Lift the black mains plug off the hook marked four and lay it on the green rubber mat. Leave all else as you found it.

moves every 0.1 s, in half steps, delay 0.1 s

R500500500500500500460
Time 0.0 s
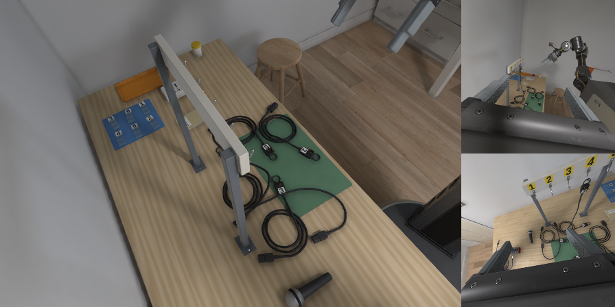C557 R543579355447573456451516586110e589541445 L606549251441511580581504559110e689589187

R490504502500500500460
R475510507498500502460
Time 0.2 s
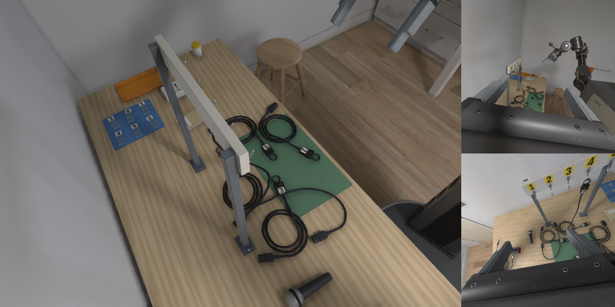C557 R542580355447573456451516586110e589541444 L606549251441511580581504559110e689589187

R456522513496500503500
R438532518497498505500
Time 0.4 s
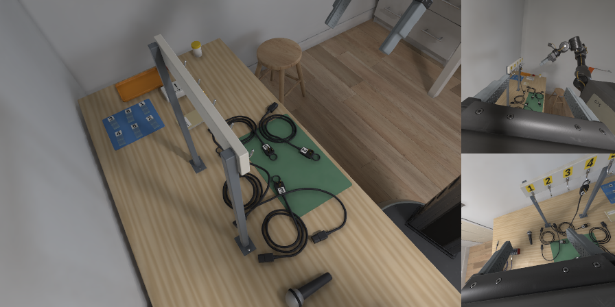C557 R539581355447572456450516585110e587543445 L607549250441511580581504559110e689589187

R423540523495500507500e466564517
R414546529496502509500e474570521
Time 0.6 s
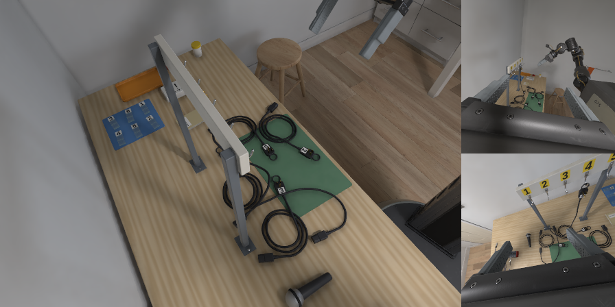C557 R532585357446571454449516585105e582549446 L606549251441511580581504559110e689589187

R412548531496502511463e481568520
R413550533496502513500e487568519
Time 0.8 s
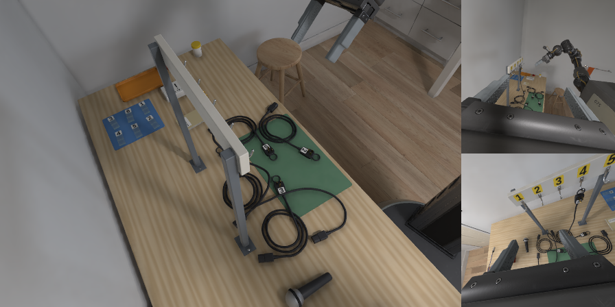C557 R522590360444568453449517584076e580556448 L606549251441511580581504559110e689589187

R411550535496502513500e493562518
R411550535496502513500
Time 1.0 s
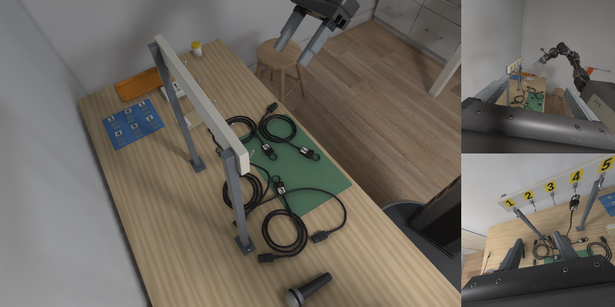C557 R515594363442566452449516584061e578564450 L606549251441511580581504559110e689589187

R411552537498504513500
R411554537498504513500
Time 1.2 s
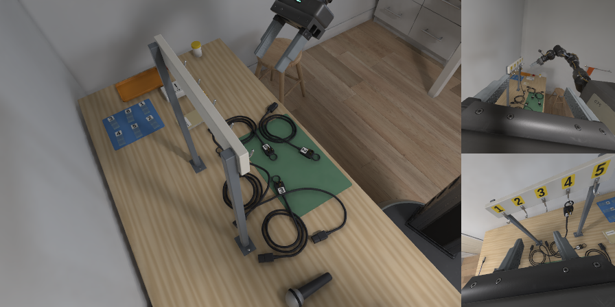C557 R506599366439563452448515584061e577570452 L606549251441511580581504559110e689589187

R415554533498504513500
R414558531500506512500
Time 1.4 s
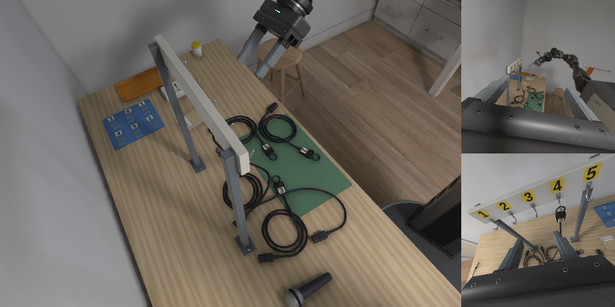C557 R494607370435559452449513585061e577572452 L606549251441511580581504559110e689589187

R422556527502506512500
R431556521504504509500
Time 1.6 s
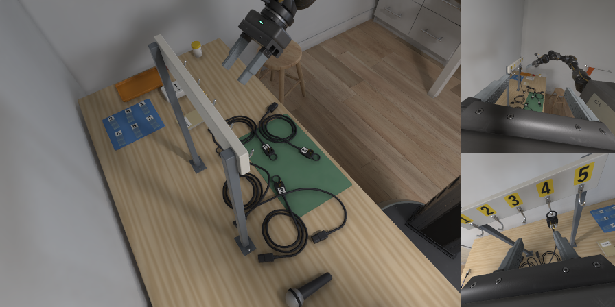C557 R485613373432557453450511586061e575575451 L606549251441511580581504559110e689589187

R445546512503504507500
R460536505503504506500
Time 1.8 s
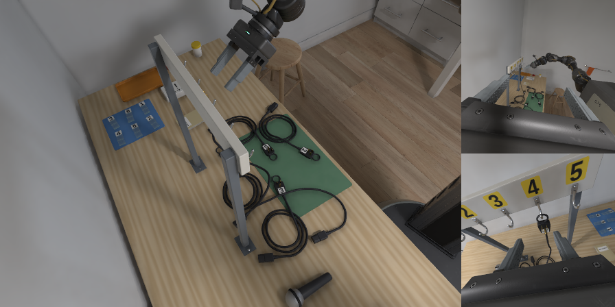C557 R478619375430556455450508586061e573577450 L606549251441511580581504559110e689589187

R476522503
hold
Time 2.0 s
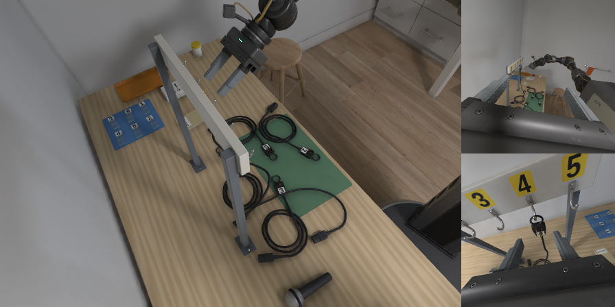C557 R474623375429555456451506587061e570578449 L606549251441511580581504559110e689589187

hold
hold
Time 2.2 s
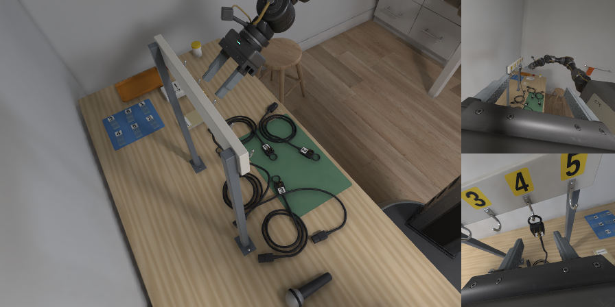C557 R474623375429555456451506587061e569579448 L606549251441511580581504559110e689589187

hold
R489510494
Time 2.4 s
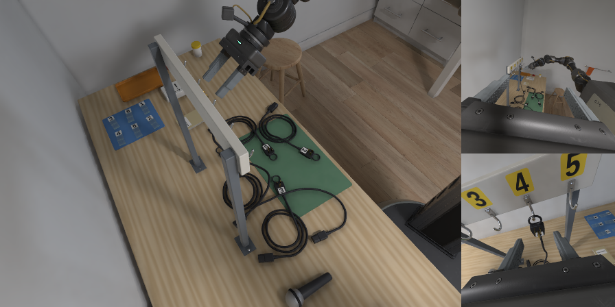C557 R474623375429555456452506587061e570579448 L606549251441511580581504559110e689589187

R477520486498498500500
R470528481
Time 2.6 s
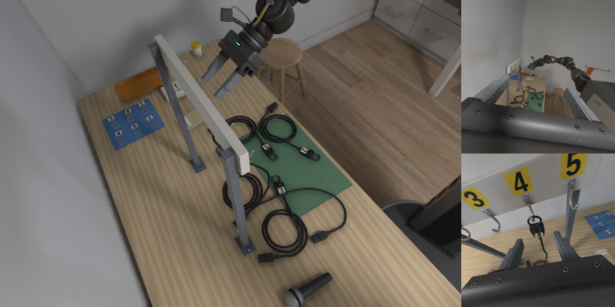C557 R472624374429555456451506587061e569580448 L606549251441511580581504559110e689589187

R468526482
R475522484
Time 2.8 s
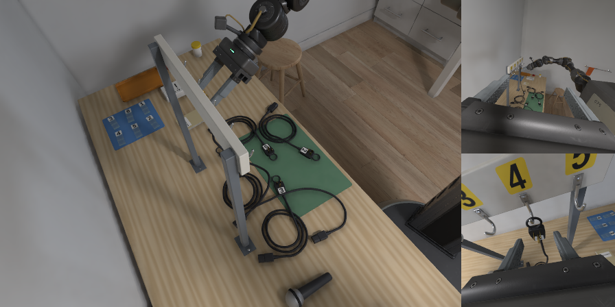C557 R469627372429554455451507587061e566582446 L606549251441511580581504559110e689589187

R481514487
R491506494
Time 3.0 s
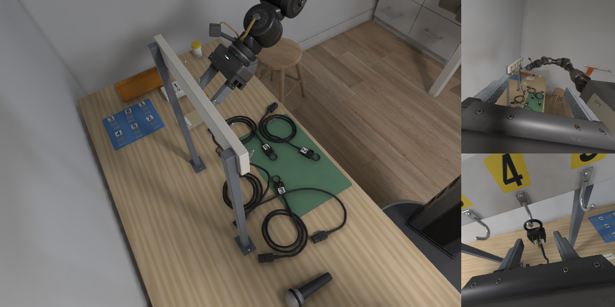C557 R466630371429554455451507587061e563584444 L606549251441511580581504559110e689589187

R498502498
hold
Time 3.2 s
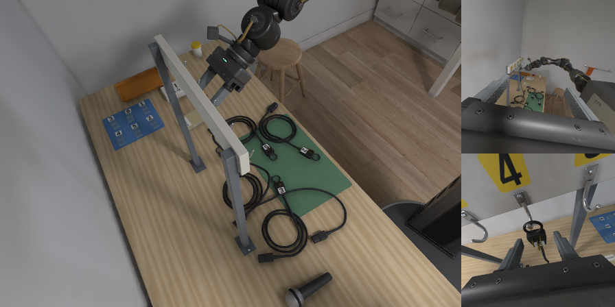C557 R465630370429554455451507587061e562585443 L606549251441511580581504559110e689589187

hold
R502500500498500500460
R502500500498500500460
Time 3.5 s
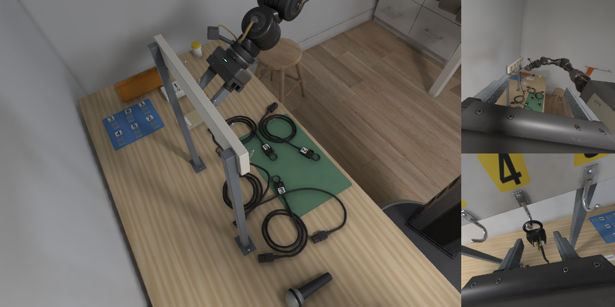C557 R465630370429554455451507587061e562585443 L606549251441511580581504559110e689589187

R500498500500500500460
R500498500500500500460
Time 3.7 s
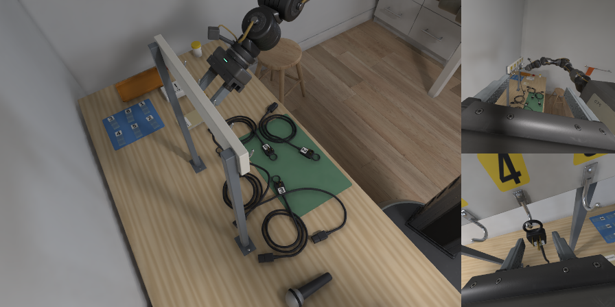C557 R466630370429554455451507587055e562585443 L606549251441511580581504559110e689589187

R500498500500500500460
R500500500
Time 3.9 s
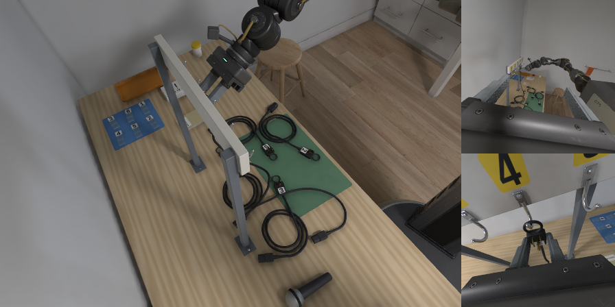C557 R466630370429554455451507587033e562585443 L606549251441511580581504559110e689589187

R500498500
R504492501
R507486503
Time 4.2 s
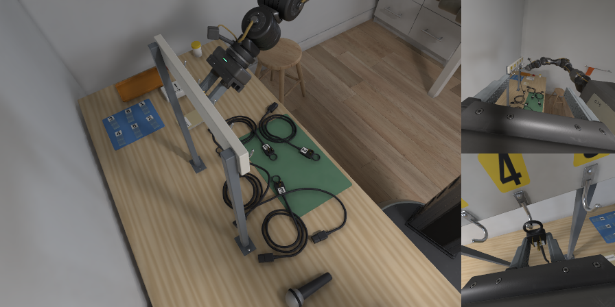C557 R466630370429554455451507587033e562585443 L606549251441511580581504559110e689589187

R511478506
R518474509
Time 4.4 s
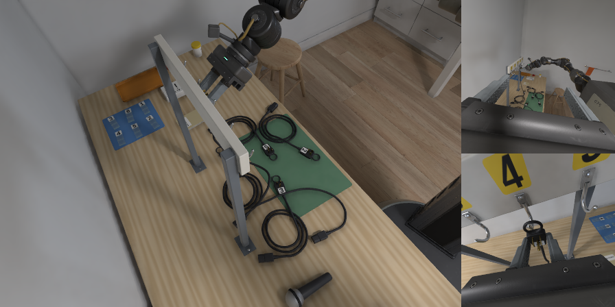C557 R466629371429554455451507587033e563584443 L606549251441511580581504559110e689589187

R525474512
R527478515
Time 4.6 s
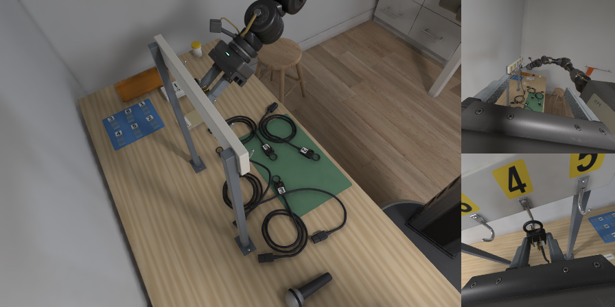C557 R467627371429554455451507587033e564583444 L606549251441511580581504559110e689589187

R530486517
R530494517
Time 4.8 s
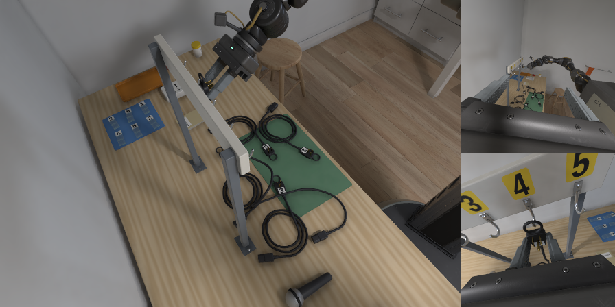C557 R471624373429554455451507587033e567581446 L606549251441511580581504559110e689589187

R520500510
hold
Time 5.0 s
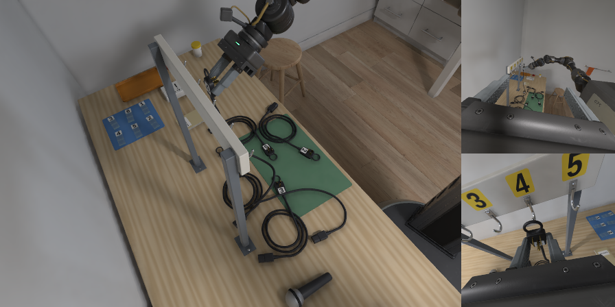C557 R474623375429554455451507587033e570579448 L606549251441511580581504559110e689589187

hold
hold
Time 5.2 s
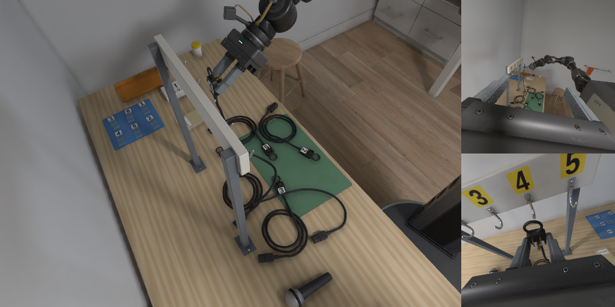C557 R475623375429554455451507587033e571578449 L606549251441511580581504559110e689589187

hold
R516510507500502498500
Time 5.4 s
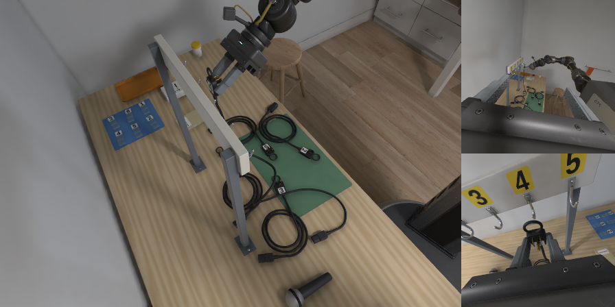C557 R475623375429554455451507587033e570578449 L606549251441511580581504559110e689589187

R532522516497506494500
R545536520493512487500
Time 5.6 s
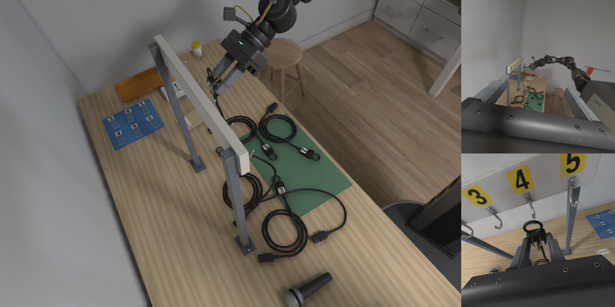C557 R476624376429555455451508587033e571578449 L606549251441511580581504559110e689589187

R551548521492518479500e521494512
R550556517489522474500
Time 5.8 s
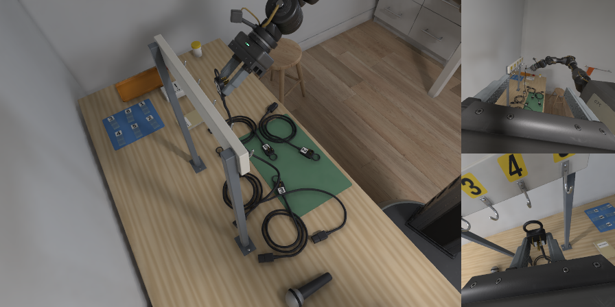C557 R480628378429556457455512589033e574576451 L606549251441511580581504559110e689589187

R546558516489522472500
R543560514489524472500
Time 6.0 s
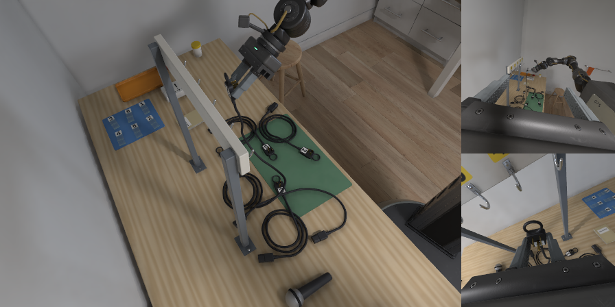C557 R486634380432561460464519591033e576576452 L606549251441511580581504559110e689589187

R541558513489524472500
R540554509489524472500
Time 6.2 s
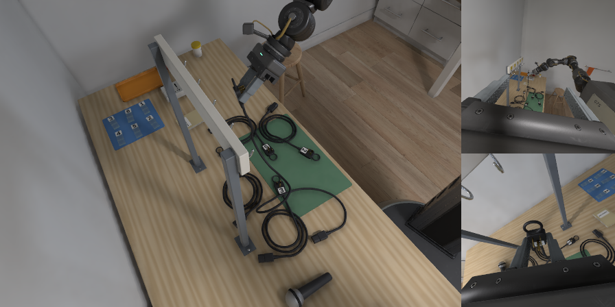C557 R490640382435567463475526593033e576575452 L606549251441511580581504559110e689589187

R538554507488524470500
R534552508489524472500
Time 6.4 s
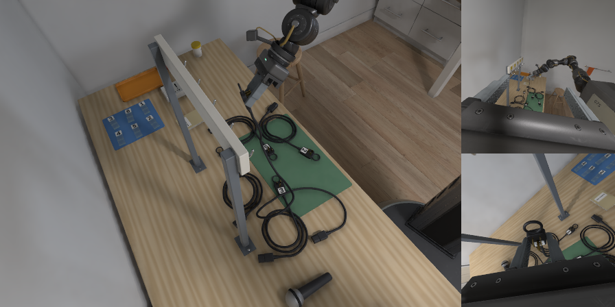C557 R494646383439572466486533594033e575575452 L606549251441511580581504559110e689589187

R534552506489522472500
R534552506489522472500
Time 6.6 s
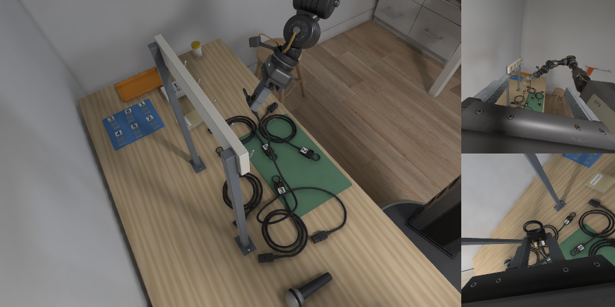C557 R498652384444576468498537593033e574576451 L606549251441511580581504559110e689589187

R532550506489524472500
R531550504489524472500
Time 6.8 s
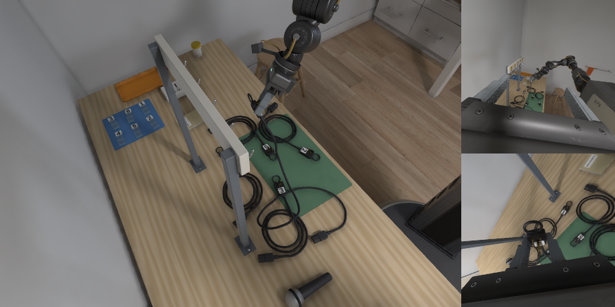C557 R502658384450581469510541591033e573576450 L606549251441511580581504559110e689589187

R529550503489524472500
R529550503489524472500
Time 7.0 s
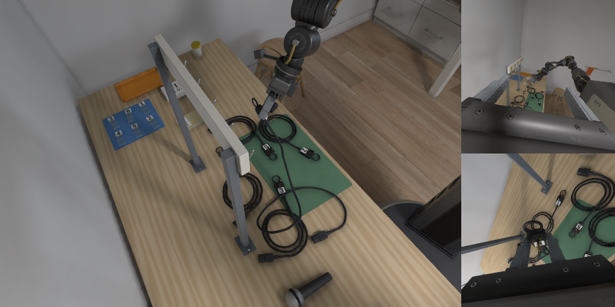C557 R505663385456584470523543587033e572577450 L606549251441511580581504559110e689589187

R529550503489524472500
R527548503489522472500
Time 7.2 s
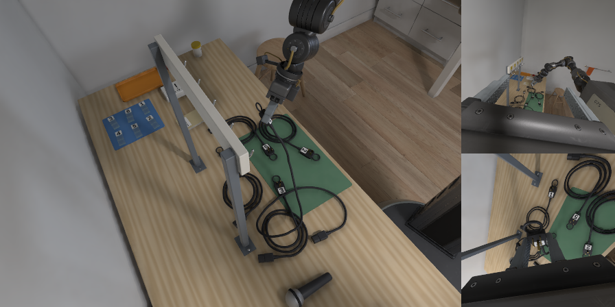C557 R508669385462588470535544583033e570579449 L606549251441511580581504559110e689589187

R527550503489524472500
R525548501489524472500
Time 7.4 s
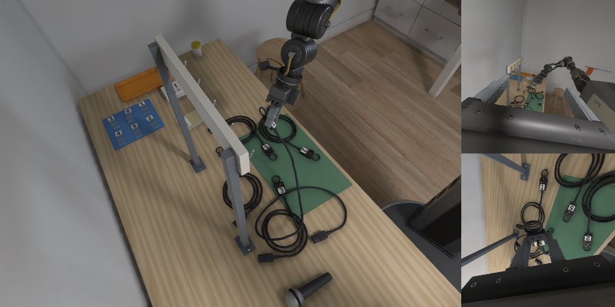C557 R511674385469590469547543578033e569580448 L606549251441511580581504559110e689589187

R526550499489524472500
R525550501489524472500
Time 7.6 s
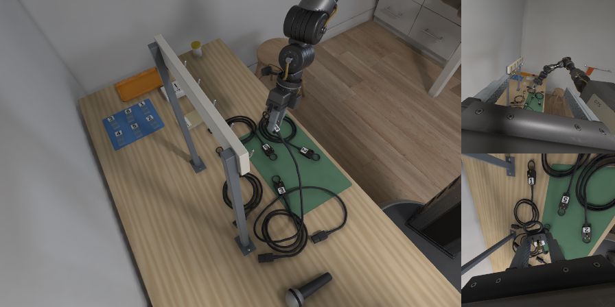C557 R514679386476592468558540571033e567582446 L606549251441511580581504559110e689589187

R525552501489524472500
R524554499487524474500
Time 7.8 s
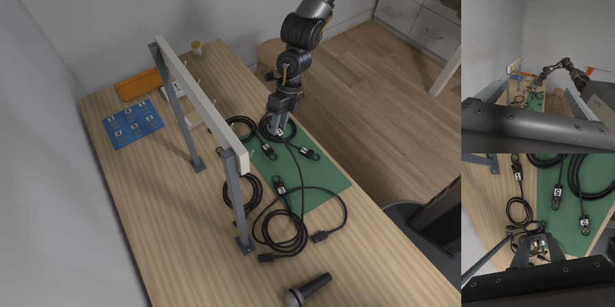C557 R516685386482592466568536564033e565584445 L606549251441511580581504559110e689589187

R524554497487522474500
R522556500489522472500
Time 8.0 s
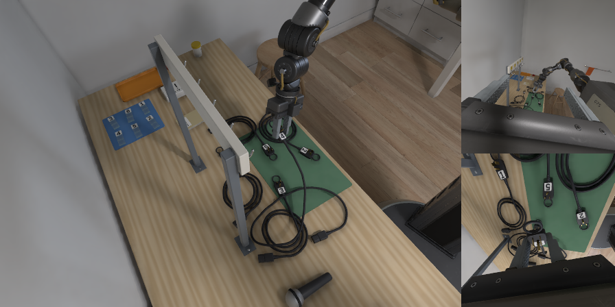C557 R519691385488592463577532556032e564587444 L606549251441511580581504559110e689589187

R522558500489524472500
R520562498489524472500
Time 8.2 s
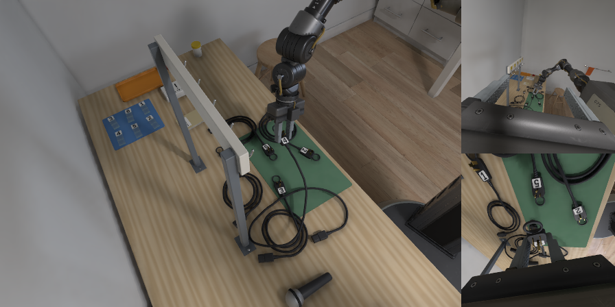C557 R521697386495591460584525548032e561590442 L606549251441511580581504559110e689589187

R520564500489524474500
R518568501489522474500
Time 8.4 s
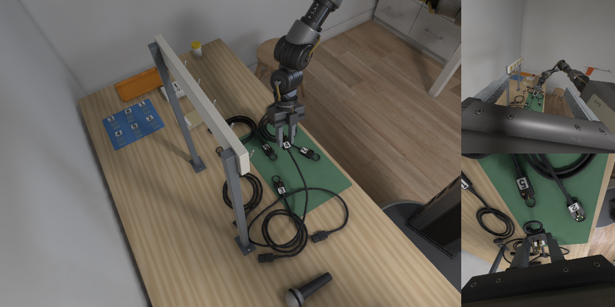C557 R524704385501590456591518539032e559594440 L606549251441511580581504559110e689589187

R516570499489522476500
R512564498492518481500
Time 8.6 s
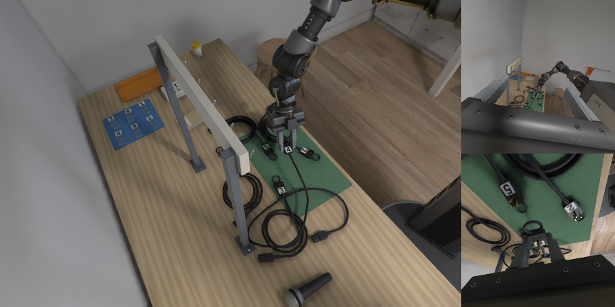C557 R525709385505588453594512532032e557599437 L606549251441511580581504559110e689589187

R508558499493512487500
R504546499497506493500
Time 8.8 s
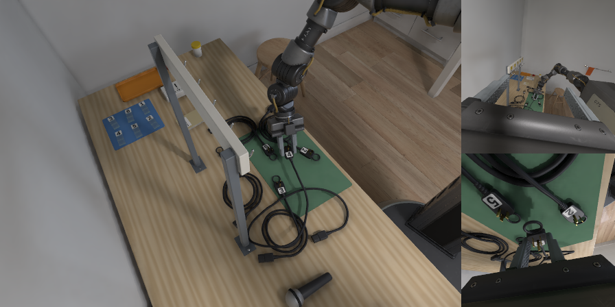C557 R527717385509586450597504524032e555605434 L606549251441511580581504559110e689589187

R504536501
R502526502
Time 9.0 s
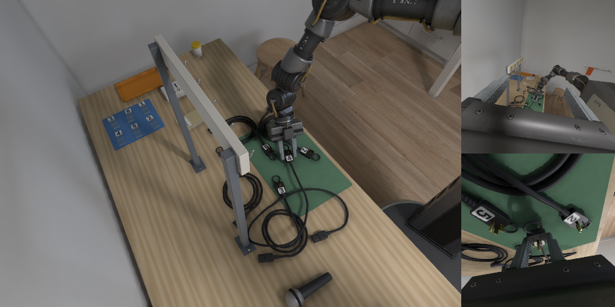C557 R527724385511584447598500521032e555609432 L606549251441511580581504559110e689589187

R500520500
R500510500
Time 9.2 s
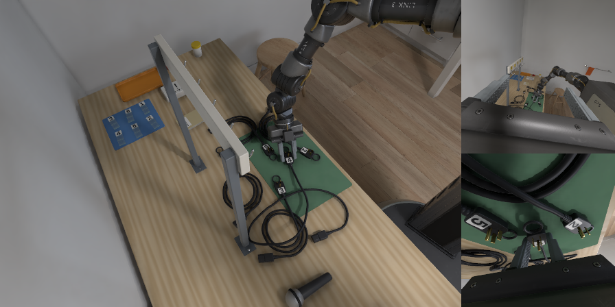C557 R528727385511584447598500521032e554612431 L606549251441511580581504559110e689589187

hold
hold
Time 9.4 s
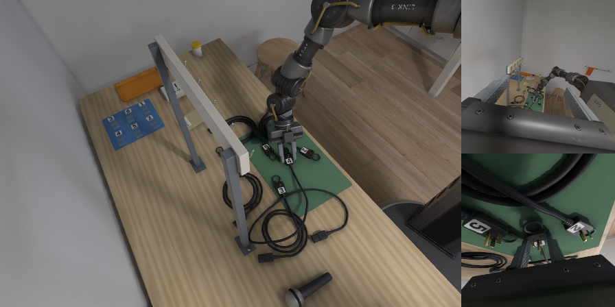C557 R528728385511584447598500521032e554613431 L606549251441511580581504559110e689589187

R500502500500500500520
R500500500
hold
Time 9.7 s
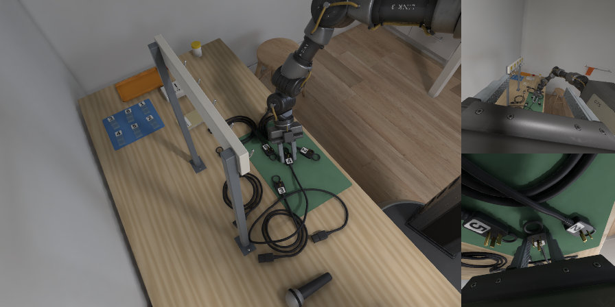C557 R528728385511584447598500520032e554613431 L606549251441511580581504559110e689589187

hold
hold
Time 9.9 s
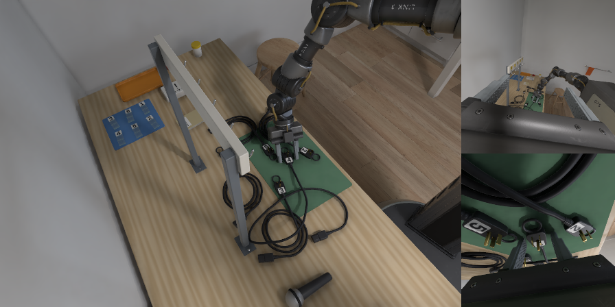C557 R528728385511584447598500520052e554613431 L606549251441511580581504559110e689589187

hold
R500492502
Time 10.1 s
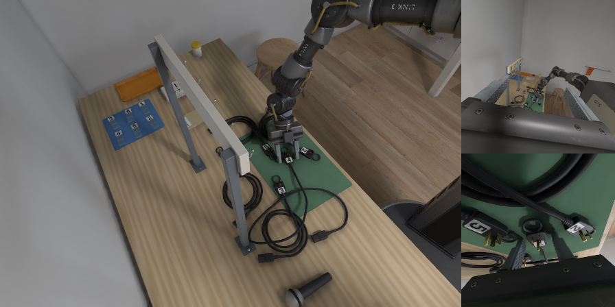C557 R528728385511584447598500520052e554613431 L606549251441511580581504559110e689589187

R499476506
R496456513
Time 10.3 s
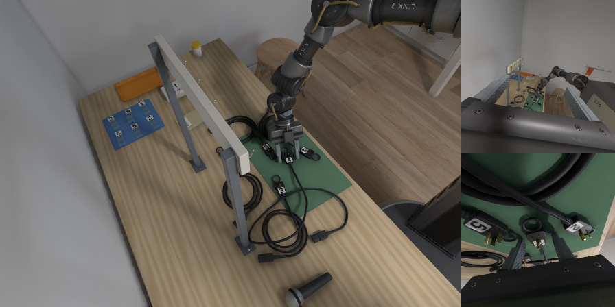C557 R528726385511584447598500520052e554612431 L606549251441511580581504559110e689589187

R496440521
R495428529
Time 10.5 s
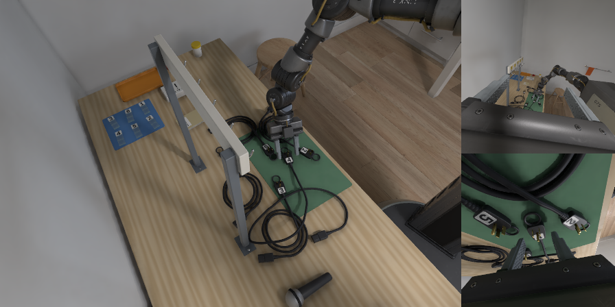C557 R527723387511584447598500520052e555608433 L606549251441511580581504559110e689589187

R495422538500500500500
R492420542
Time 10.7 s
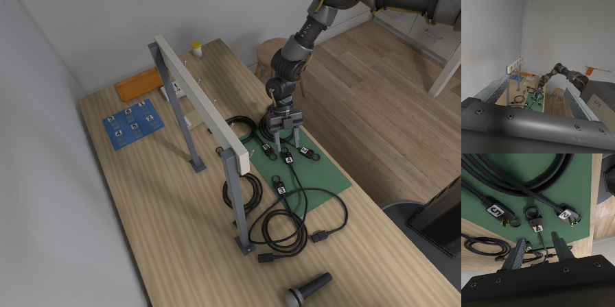C557 R526713391511584447598500520052e557602436 L606549251441511580581504559110e689589187

R490424545
R492434542
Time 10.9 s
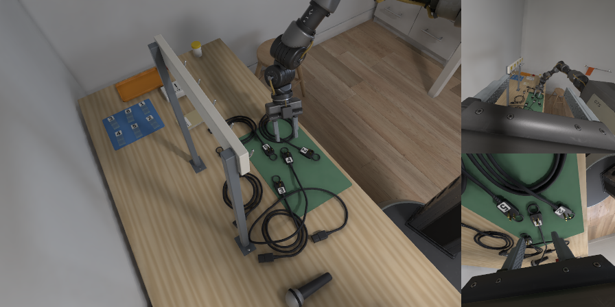C557 R525705395510584447598500520052e559596440 L606549251441511580581504559110e689589187

R495450536
R497468525e515484513
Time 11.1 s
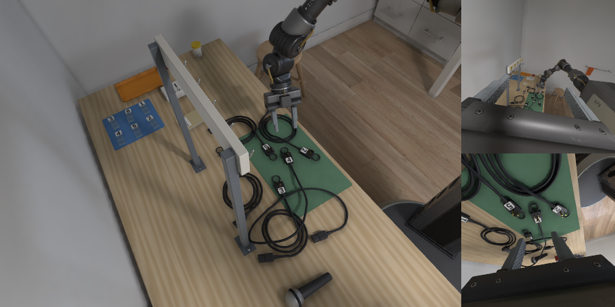C557 R525698400511584447598500520052e561590442 L606549251441511580581504559110e689589187

R498486511
hold
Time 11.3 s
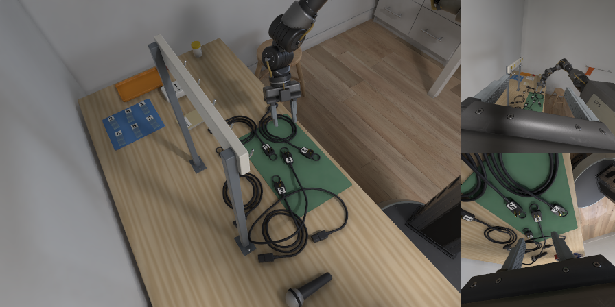C557 R524695402511584447598500520052e563588444 L606549251441511580581504559110e689589188

R500500500
hold
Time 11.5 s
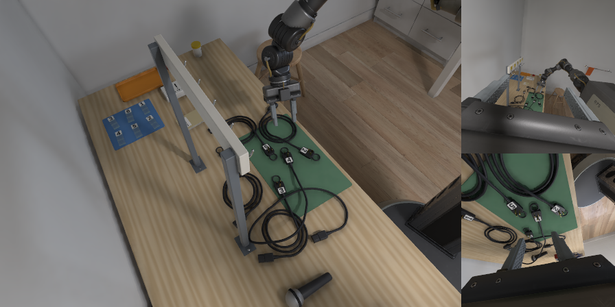C557 R524695402511584447598500520052e563588444 L606549251441511580581504559110e689589188

hold
hold
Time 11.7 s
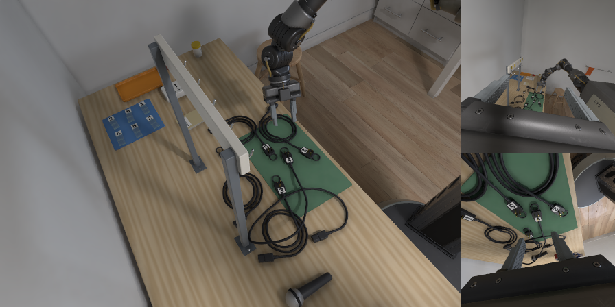C557 R524695402511584447598500520052e563588444 L606549251441511580581504559110e689589188

hold
hold
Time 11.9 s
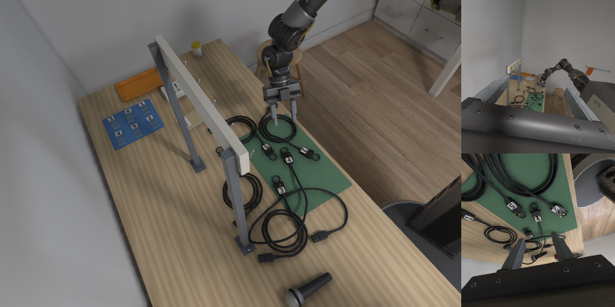C557 R524695402511584447598500520052e563588444 L606549251441511580581504559110e689589188

hold
hold
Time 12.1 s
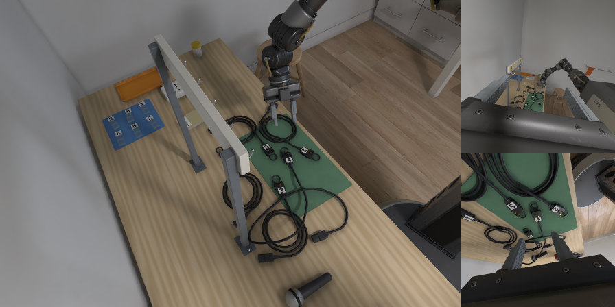C557 R524695402511584447598500520052e563588444 L606549251441511580581504559110e689589188

hold
hold
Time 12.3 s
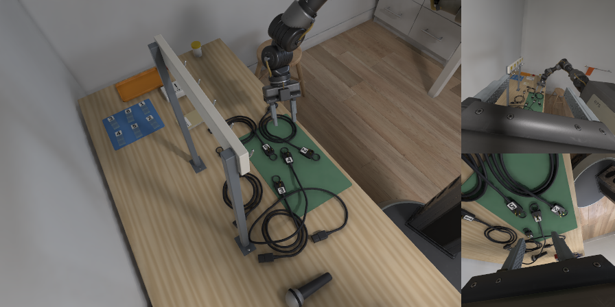C557 R524695402511584447598500520052e563588444 L606549251441511580581504559110e689589188

done
